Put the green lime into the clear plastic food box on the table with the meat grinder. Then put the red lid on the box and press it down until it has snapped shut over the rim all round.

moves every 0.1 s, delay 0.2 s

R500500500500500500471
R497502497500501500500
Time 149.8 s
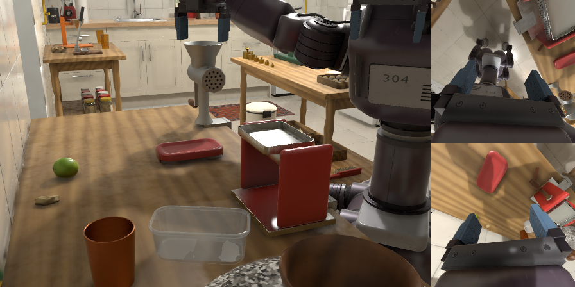C519 R498526504499600500591500457094e504500588 L582522450501600500409500542094e651488400

R492505493501504500500
R483511486501508500500
R474517477502512500500
R466521471502515499500
R462523467503517499500
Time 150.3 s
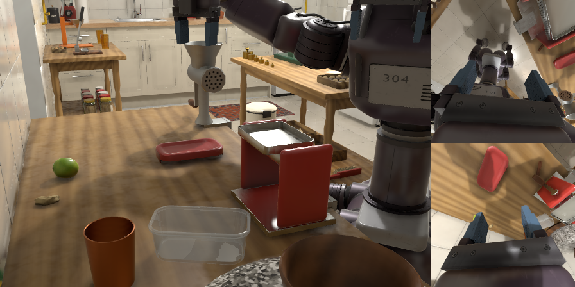C519 R492530498500600501586501449065e500499583 L582522450501600500409501542094e651488400

R460525468503519500500
R460526469503519501500
R458527473502519501500
R456528476501519501500
R455530482500520501500
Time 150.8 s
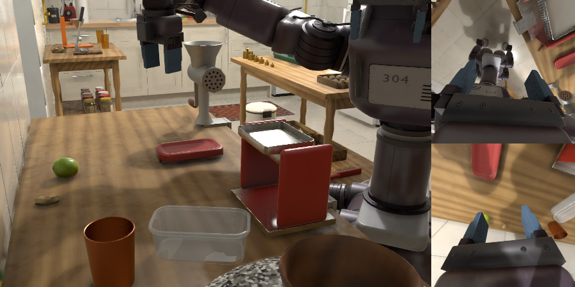C519 R472542482502600506566503425065e489502565 L582522450501600500409500542094e651488400

R455531488500520501500
R454532494499519501500
R453533499499519502500
R453533504498519503500
R453534508498519503500
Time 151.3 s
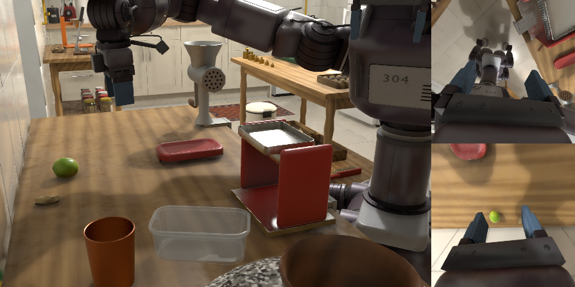C519 R450558476503600505537503407065e483507554 L582522450501600500409500542094e651488400

R453534510497519503500
R453534511497518503500
R456534508498518502500
R461534504499517502500
R470530500499514501500e494516479
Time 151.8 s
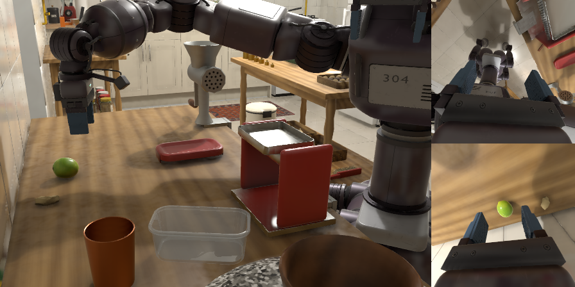C519 R427576480501600501506501400065e480514547 L582522450501600500409500542094e651488400

R480523498499510501500
R489512498499506501500
hold
hold
hold
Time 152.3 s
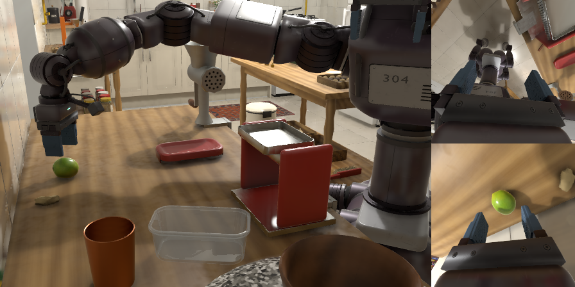C519 R418586480500600500490500401065e478520540 L582522450501600500409501542094e651488400

R501507499500498500500
R502515498501496500497
R502524497501495500500
R502527498500496500500
R501526499500497500500
R501520500500499500497
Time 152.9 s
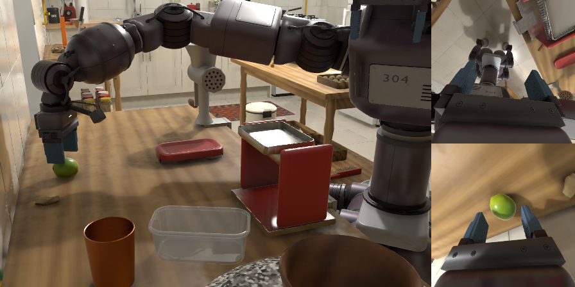C519 R418592479500600501495501400065e477523538 L582522450501600500409501542094e651488400

R500511500
R500503500500500501497
hold
R500499500500500500497
hold
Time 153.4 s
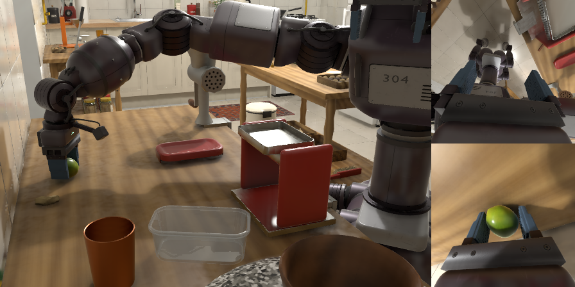C519 R419599479500600500496500400056e477525537 L582522450501600500409501542094e651488400

R500501500500500500497
hold
hold
hold
R500493500
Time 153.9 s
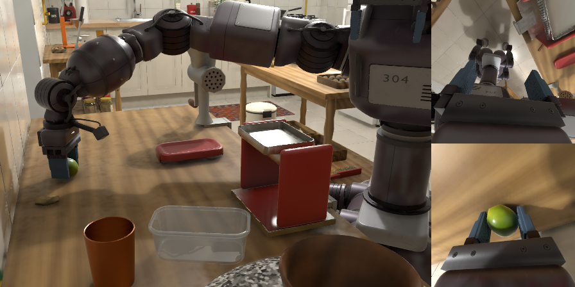C519 R419599479500600500496500400051e477525537 L582522450501600500409501542094e651488400

R500484500
R501469499
R504458497500502500500
R512457489500507500500
R521465480500513499500
R529481473500516499500
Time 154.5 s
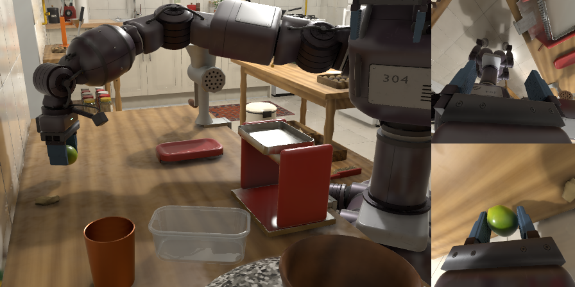C519 R420586478499600500494500400051e478519540 L582522450501600500409501542094e651488400

R531492471500518500500
R532499470500519500500
R532499470500519500500e500498492
R533500470500519500500
R533499470499519500500
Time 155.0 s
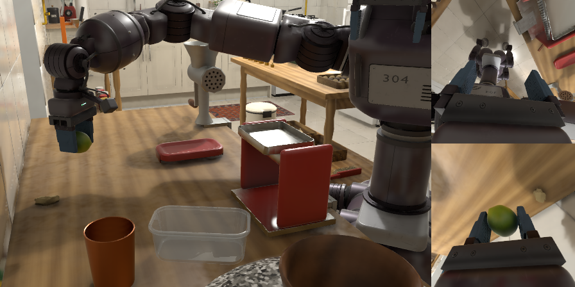C519 R434579465500600500465500406051e478518538 L582522450501600500409501542094e651488400

R532500471500519500500
R532500470500519500500
R532499470500519500500
R533499470499519499500
R532499471500519500500
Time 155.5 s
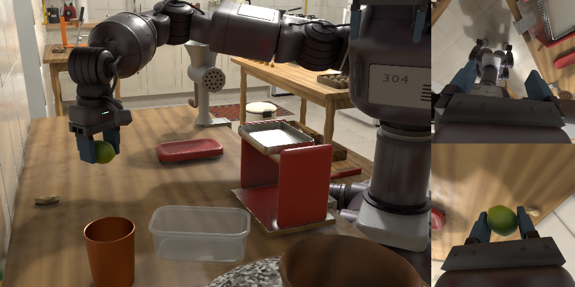C519 R451579450499600501437500422051e477519531 L582522450501600500409501542094e651488400

R533500470500519500500e500504476
R533499469500519500500e501502476
R532499470500520500500
R532499471500520500500
R532499471500519500500
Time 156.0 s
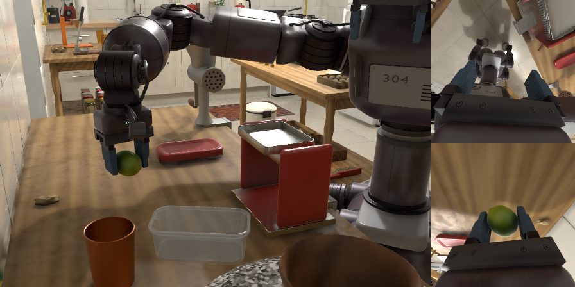C519 R468578435500600500415500447051e478521520 L582522450501600500409501542094e651488400

R533499470500519500500
R533499470500519500500
R532499470499519500500
R532499470499519500500
R532499470500519500500e510502469
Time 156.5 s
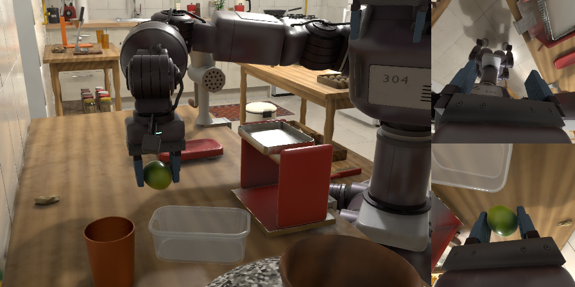C519 R484578420500600501402500479051e480525506 L582522450501600500409501542094e651488400

R532499470500519500500e511501469
R530500473500518500500e512502470
R527503476500516500500e511504473
R519505483500512500500
R511508490500508500500
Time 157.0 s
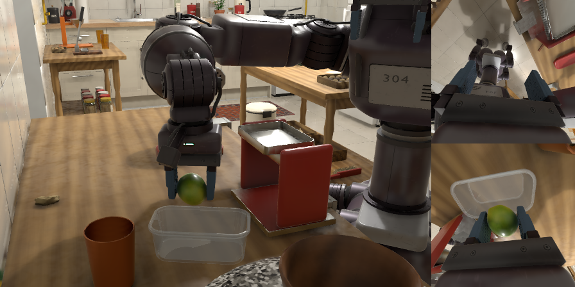C519 R500577406500600500401500511051e486526491 L582522450501600500409501542094e651488400

R504505496
hold
hold
hold
hold
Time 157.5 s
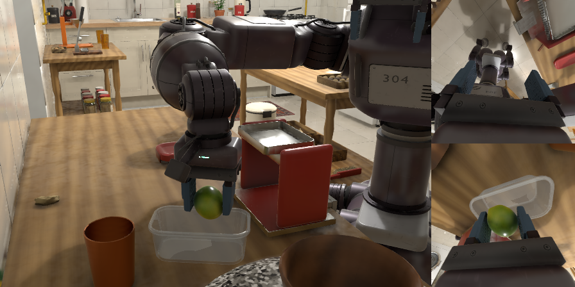C519 R504580402500600500402500521051e487527488 L582522450501600500409501542094e651488400

hold
R501505502
R503513504
R503524505
R503531505
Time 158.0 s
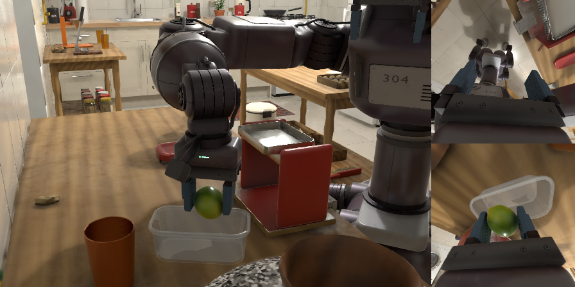C519 R504581403500600500402500521051e487528488 L582522450501600500409501542094e651488400

R502533503
R501530502
R500522501
R500514501500500500516
R500506500
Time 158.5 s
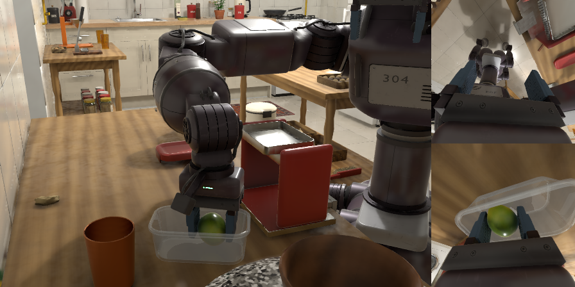C519 R505596404500600500402500521051e487535488 L582522450501600500409501542094e651488400

hold
hold
hold
hold
hold
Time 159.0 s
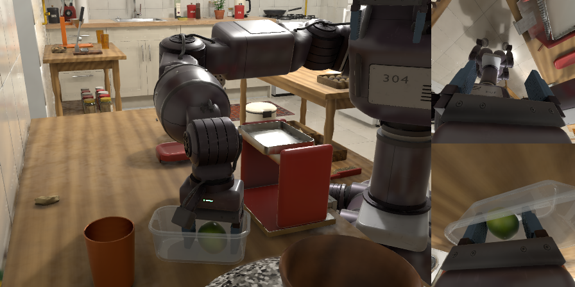C519 R505599404500600500402500521067e487536488 L582522450501600500409501542094e651488400

hold
hold
hold
R500493500
R500484500
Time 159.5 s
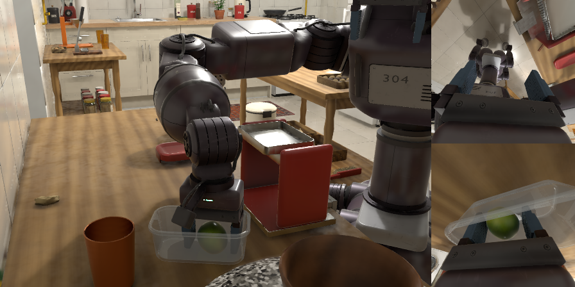C519 R506598404500600500402500521067e487536488 L582522450501600500409501542094e651488400

R499470501
R498461505500499500464
R494461518500497500500
R489469533500495500500e487478534
R484483546500494500500
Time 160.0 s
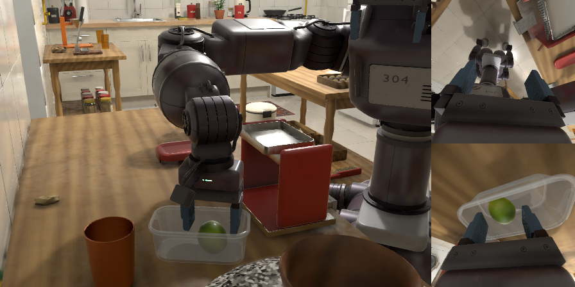C519 R505586406500600500402500520065e485529492 L582522450501600500409501542094e651488400

R483493551500493500500
R483500553501492500500
R482500553500492500500
R482500553500492500500
R483500553500492500500
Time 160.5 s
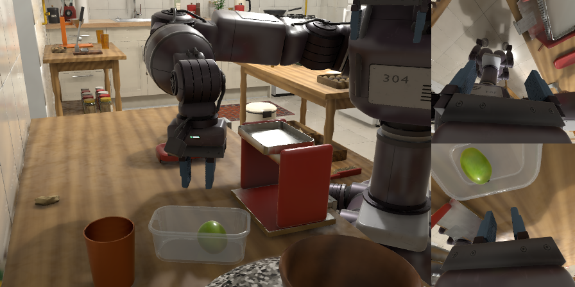C519 R497580429499600500400499508031e478522517 L582522450501600500409500542094e651488400

R483500552501492499500
R483501553501493499500
R482500553500493500500
R482500553500492500500
R482499552500492500500
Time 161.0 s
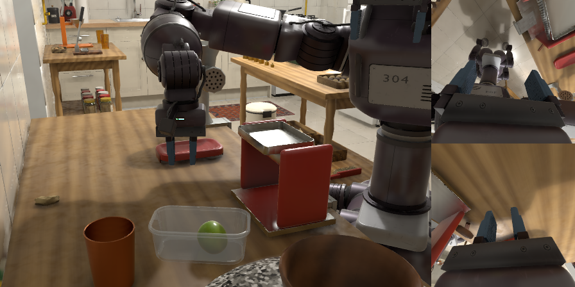C519 R488580456500600500400500494031e479513543 L582522450501600500409500542094e651488400

R482500552501492500500
R483500553500492500500
R483501553500492500500e522482541
R483502553500493500500e523485538
R483506551500493500500
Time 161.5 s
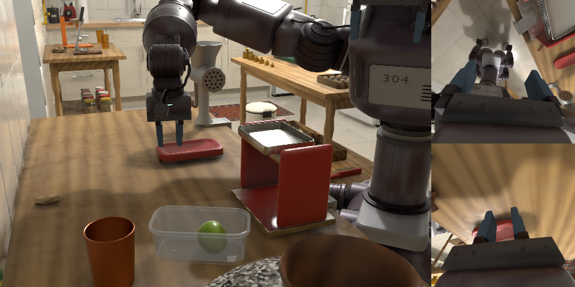C519 R478580482500600500402499480031e489503566 L582522450501600500409501542094e651488400

R484516546501493500500
R487522537501493500500
R491522525500494500500
R495517515500496500500
R498509507
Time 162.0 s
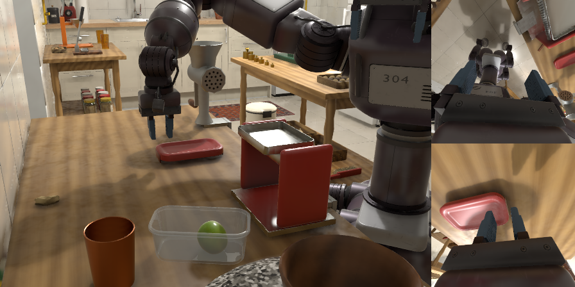C519 R471587505500600500405500468031e496498576 L582522450501600500409500542094e651488400

hold
hold
hold
hold
hold
R500500499
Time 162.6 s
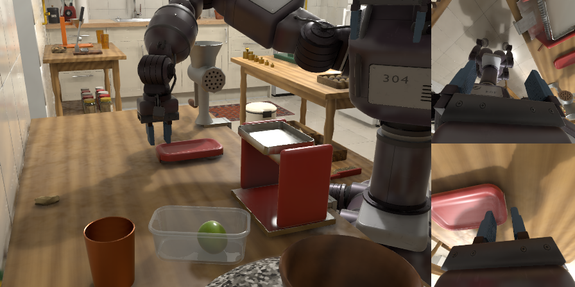C519 R470591507500600500406500466031e496498576 L582522450501600500409501542094e651488400

hold
R500500499
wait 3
R500501500
R500503500
R501506499
R501507499
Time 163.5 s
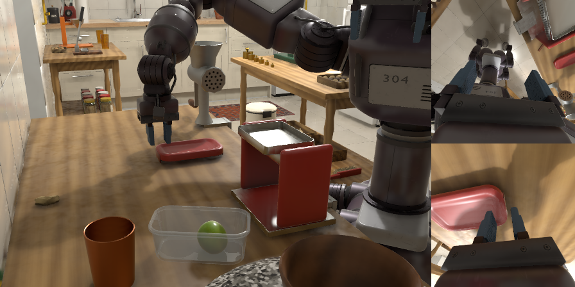C519 R470591507500600500406500466031e496498576 L582522450501600500409501542094e651488400

R501506499
R500506500
R500506500
R500506500
R500506500
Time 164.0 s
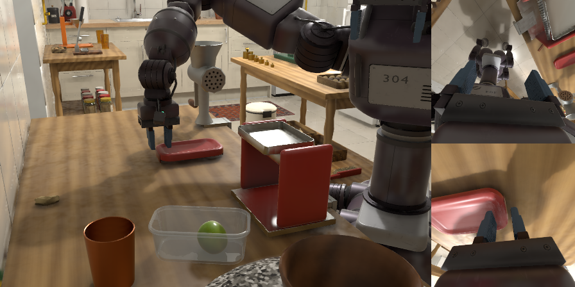C519 R470594507500600500406500466031e495498574 L582522450501600500409501542094e651488400

R500505500
R500504500
R500503500
R500500500
hold
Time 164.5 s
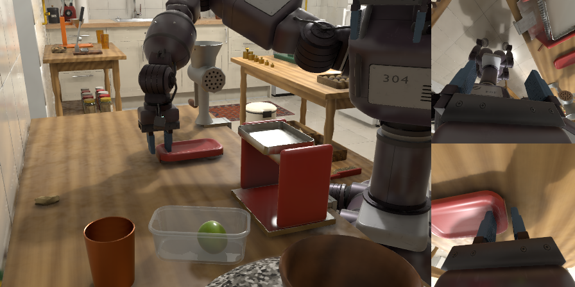C519 R470596507500600500406500466031e494499573 L582522450501600500409501542094e651488400

hold
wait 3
R500500500500500500479
hold
hold
hold
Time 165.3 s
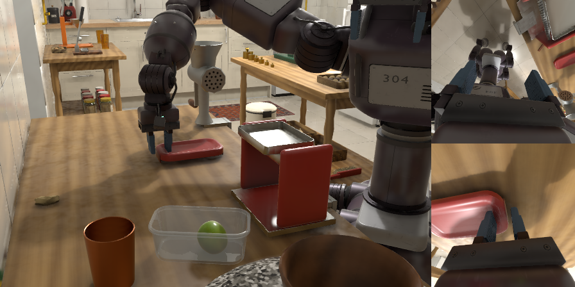C519 R470596507500600500406500466031e494499573 L582522450501600500409501542094e651488400

hold
R500500500500500500497
hold
R500500500500500500497
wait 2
R500493500
R500484499
R500470498
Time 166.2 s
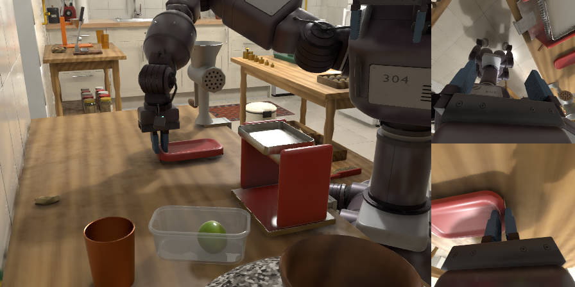C519 R470595507500600500406500466011e494499574 L582522450501600500409501542094e651488400

R500461493
R496461479500503499500
R493469463499505498500
R490483451499506498500
R490493446498506498500
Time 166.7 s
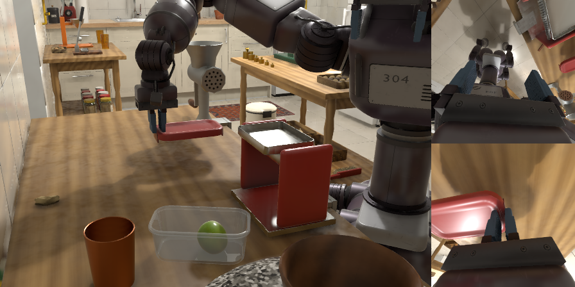C519 R469579499501600499405501469011e495497574 L582522450501600500409500542094e651488400

R490498444498506498500
R491499444498507498500
R493500444499507498500
R496500443498507498500
R500499443498507498500
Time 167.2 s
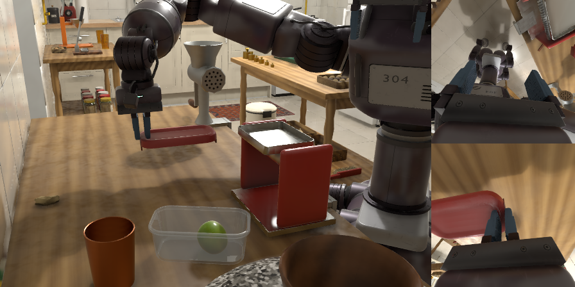C519 R465576471504600497402504480011e483508555 L582522450501600500409501542094e651488400

R503498443498507498500e488518454
R507499444498506498500
R511499444498506498500
R515500446498507498500
R518499446498507498500
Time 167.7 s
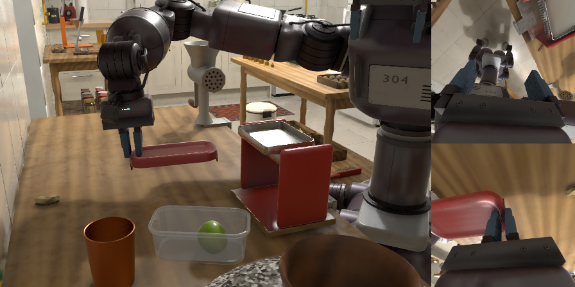C519 R467576443508599493401507491011e478518531 L582522450501600500409501542094e651488400

R520499446498507498500
R520499447498506498500
R519501450498506498500
R516503456499506499500e509507460
R511508468499505499500e508505471
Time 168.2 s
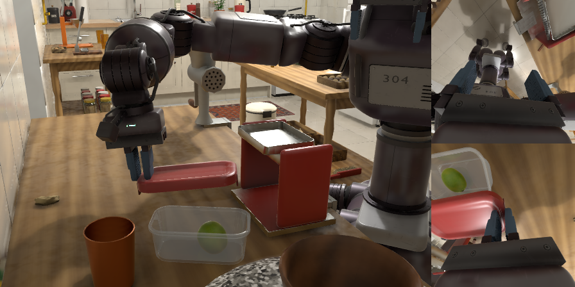C519 R477575416511599489401511503011e479525508 L582522450501600500409501542094e651488400

R505510481
R501508493
hold
R500501500499501500500
R500500500
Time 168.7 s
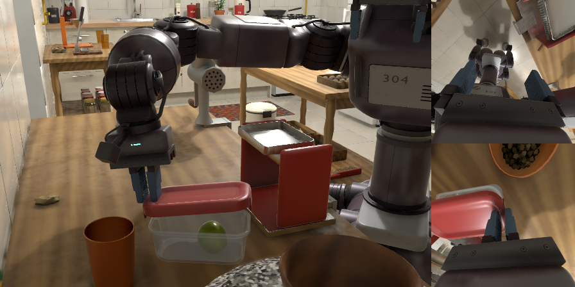C519 R480578407511599488401512507011e482527499 L582522450501600500409501542094e651488400

R499500500500500500500
hold
R500500500
R500502500
R500506500499500500500
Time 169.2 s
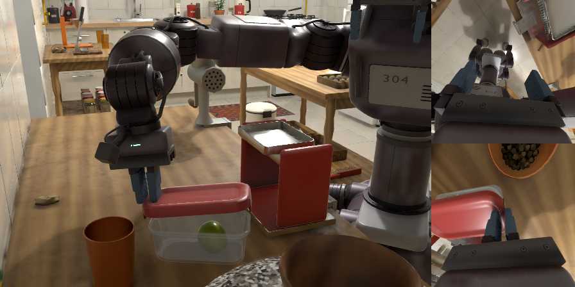C519 R480578407511599488401512507011e482527499 L582522450501600500409501542094e651488400

R500510500
R500512500
R500509499
R502504499
R503500500
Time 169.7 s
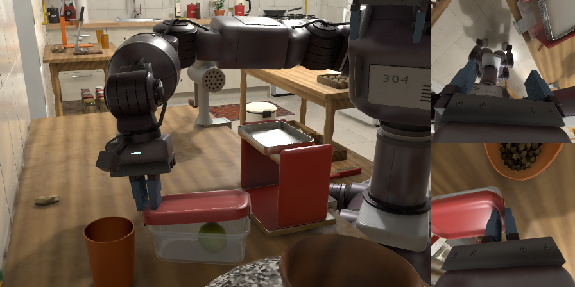C519 R480583407511599487401512507011e482529499 L582522450501600500409501542094e651488400

R503500500
R502500500500500501500
R502500499500500503500
R502499500500500505500
R501499500500500506500
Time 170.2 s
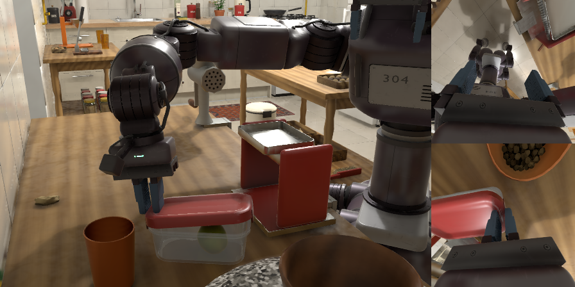C519 R481583406509599487401510507011e482529499 L582522450501600500409501542094e651488400

R501499500501500506500
R501499500501500506500
R501500499501500504500
R500500498500500502500
R500500497
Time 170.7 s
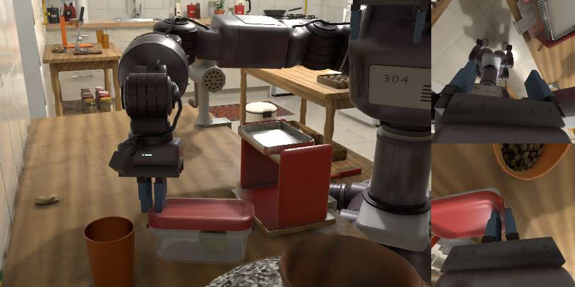C519 R482582406499599487400500507011e482527499 L582522450501600500409501542094e651488400

R500500497
R500500497501500500500
R500501498503500499500
R501502498505500499500
R500503499506500499500
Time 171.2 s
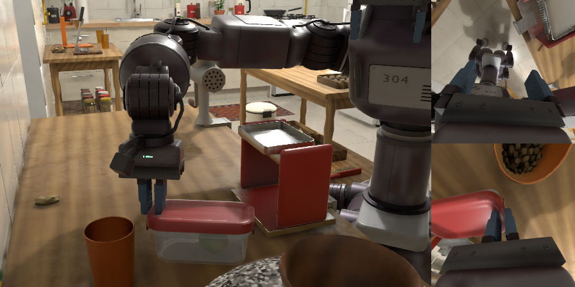C519 R482583405499599489400500507011e483528497 L582522450501600500409501542094e651488400

R500503499506500500500
R500503500506500500500
R500503499505500500500
hold
hold
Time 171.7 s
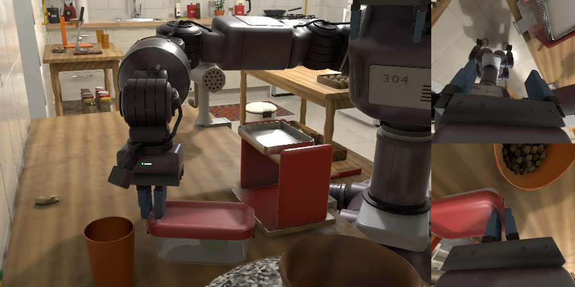C519 R482584404500600499400500507011e485529492 L582522450501600500409501542094e651488400

hold
hold
hold
R500500501
hold
hold
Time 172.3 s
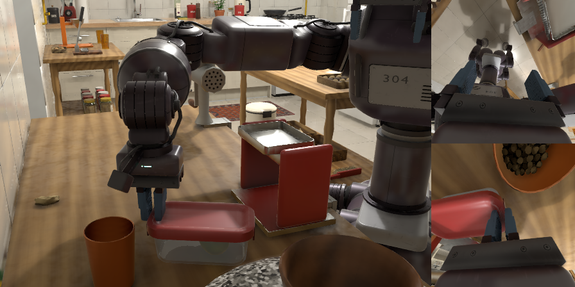C519 R482584404500600500400500507011e485529491 L582522450501600500409501542094e651488400

hold
hold
hold
hold
hold
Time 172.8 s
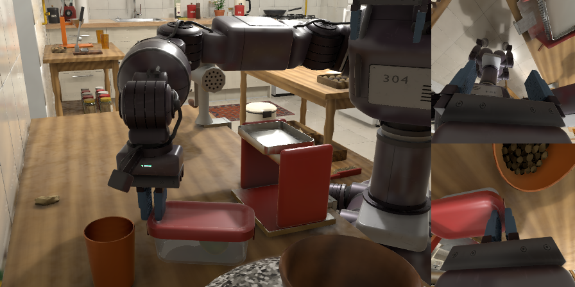C519 R482584405500600500400500507011e485529492 L582522450501600500409501542094e651488400

hold
hold
hold
R500500500500500500525
hold
hold
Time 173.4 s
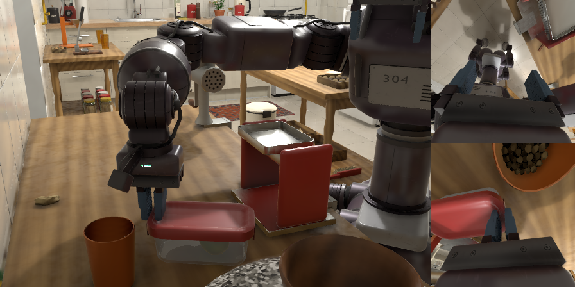C519 R482584405500600500400500507011e485529492 L582522450501600500409501542094e651488400

hold
hold
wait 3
R500499500
R503495500
R510493499
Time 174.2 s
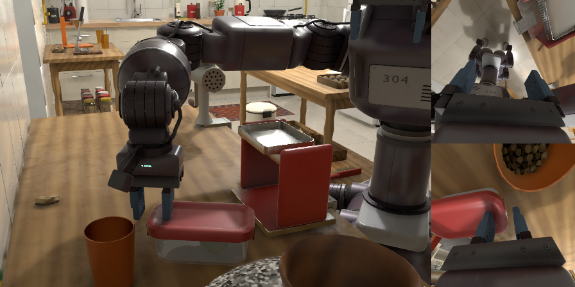C519 R482584405500600500400500507036e485529492 L582522450501600500409501542094e651488400

R524494498
R536498497
R541501496
R537503496
R525506498501500499500
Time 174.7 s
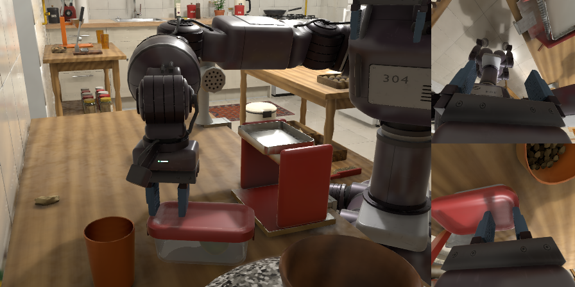C519 R492582404499600500400499507036e485528491 L582522450501600500409501542094e651488400

R513508499
R504510500e501501498
R501509500
R500511500
R500513500
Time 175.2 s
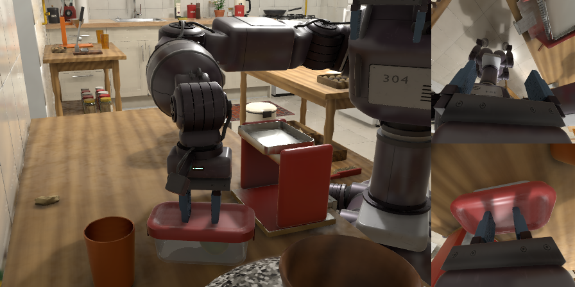C519 R501585403500600500400500508036e486528489 L582522450501600500409501542094e651488400

R500515500
R500517500
hold
hold
hold
R500518501
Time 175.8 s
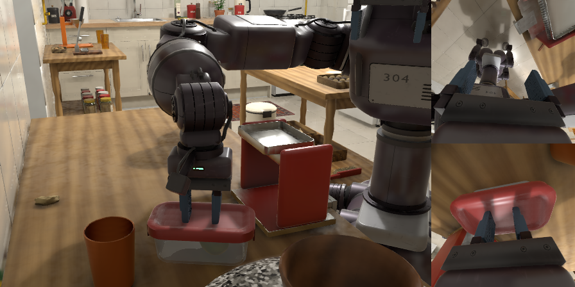C519 R501585403500600499400500508036e487529488 L582522450501600500409500542094e651489400

R500519501
hold
hold
R500521501
hold
hold
R500523501
hold
R500524501
hold
hold
R499525501
R499526501
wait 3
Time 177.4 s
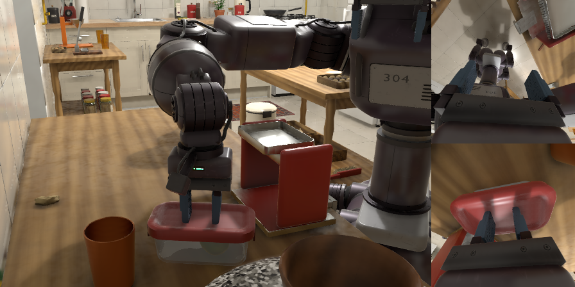C519 R501585403500600499400500508036e486529488 L583522451501600500409500542094e651489400

hold
R500518501
R500511501
R501498501
R501485501500500500540
R503471504500500500540
R504463507500500500540
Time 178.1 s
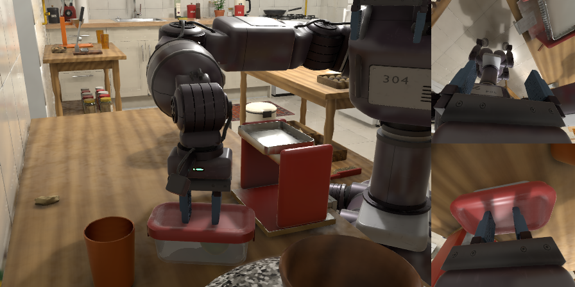C519 R501584403500600501400500507036e486528489 L582522450501600500409501542094e651489400

R507465512500500499540
R507469513500500499530
R507476512
R505483509e499489506
R503493504
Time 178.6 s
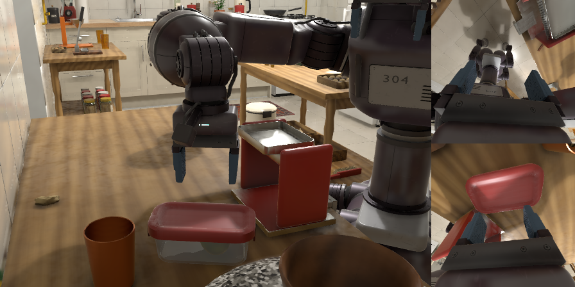C519 R504566408500600499400500508076e484520495 L582521450501600500409501542094e651488400

hold
hold
hold
hold
R500503500
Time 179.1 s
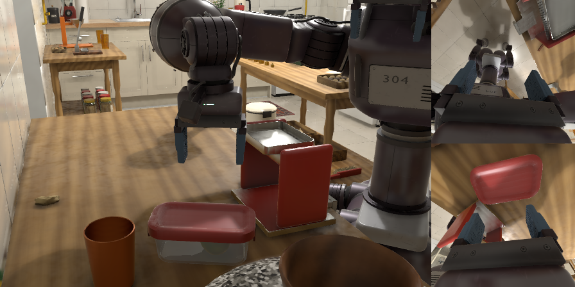C519 R505562410500600499400500508080e484518495 L582521450501600500409501542094e651488400

hold
hold
hold
hold
hold
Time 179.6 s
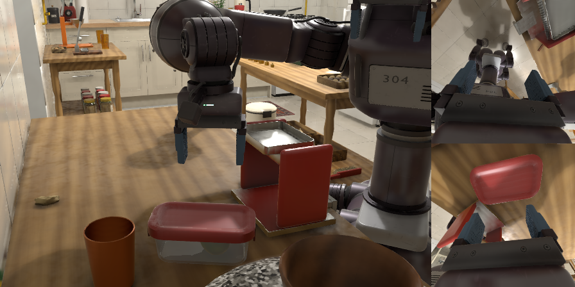C519 R505562410500600499400500508080e484518495 L582521450501600500409501542094e651488400

hold
R500504499
hold
R500503500
hold
hold
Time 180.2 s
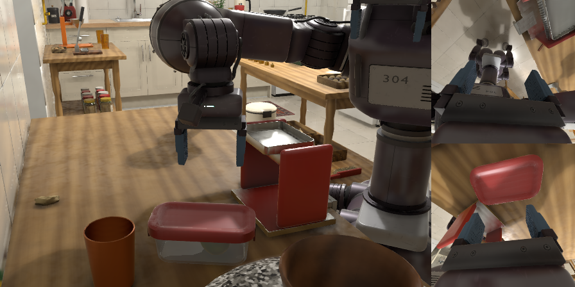C519 R505563410500600499400500508080e484518495 L582522450501600500409501542094e651488400

hold
hold
hold
hold
hold
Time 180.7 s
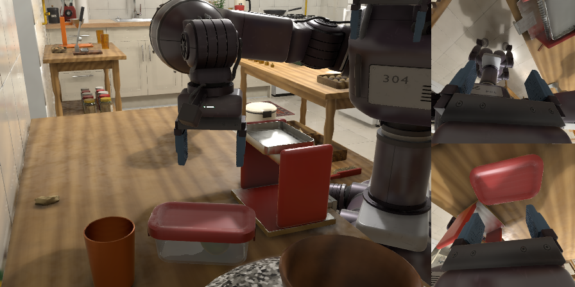C519 R505563410500600499400500508080e484519495 L582522450501600500409501542094e651488400

hold
hold
hold
hold
hold
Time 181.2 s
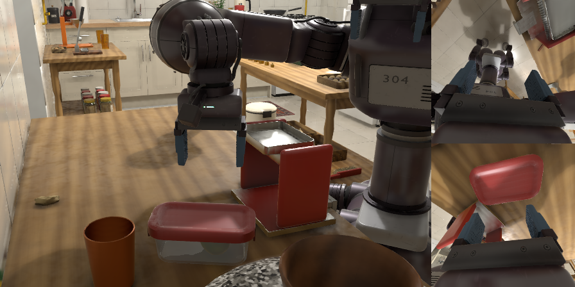C519 R505563410500600499400500508080e484519495 L582522450501600500409501542094e651488400

done
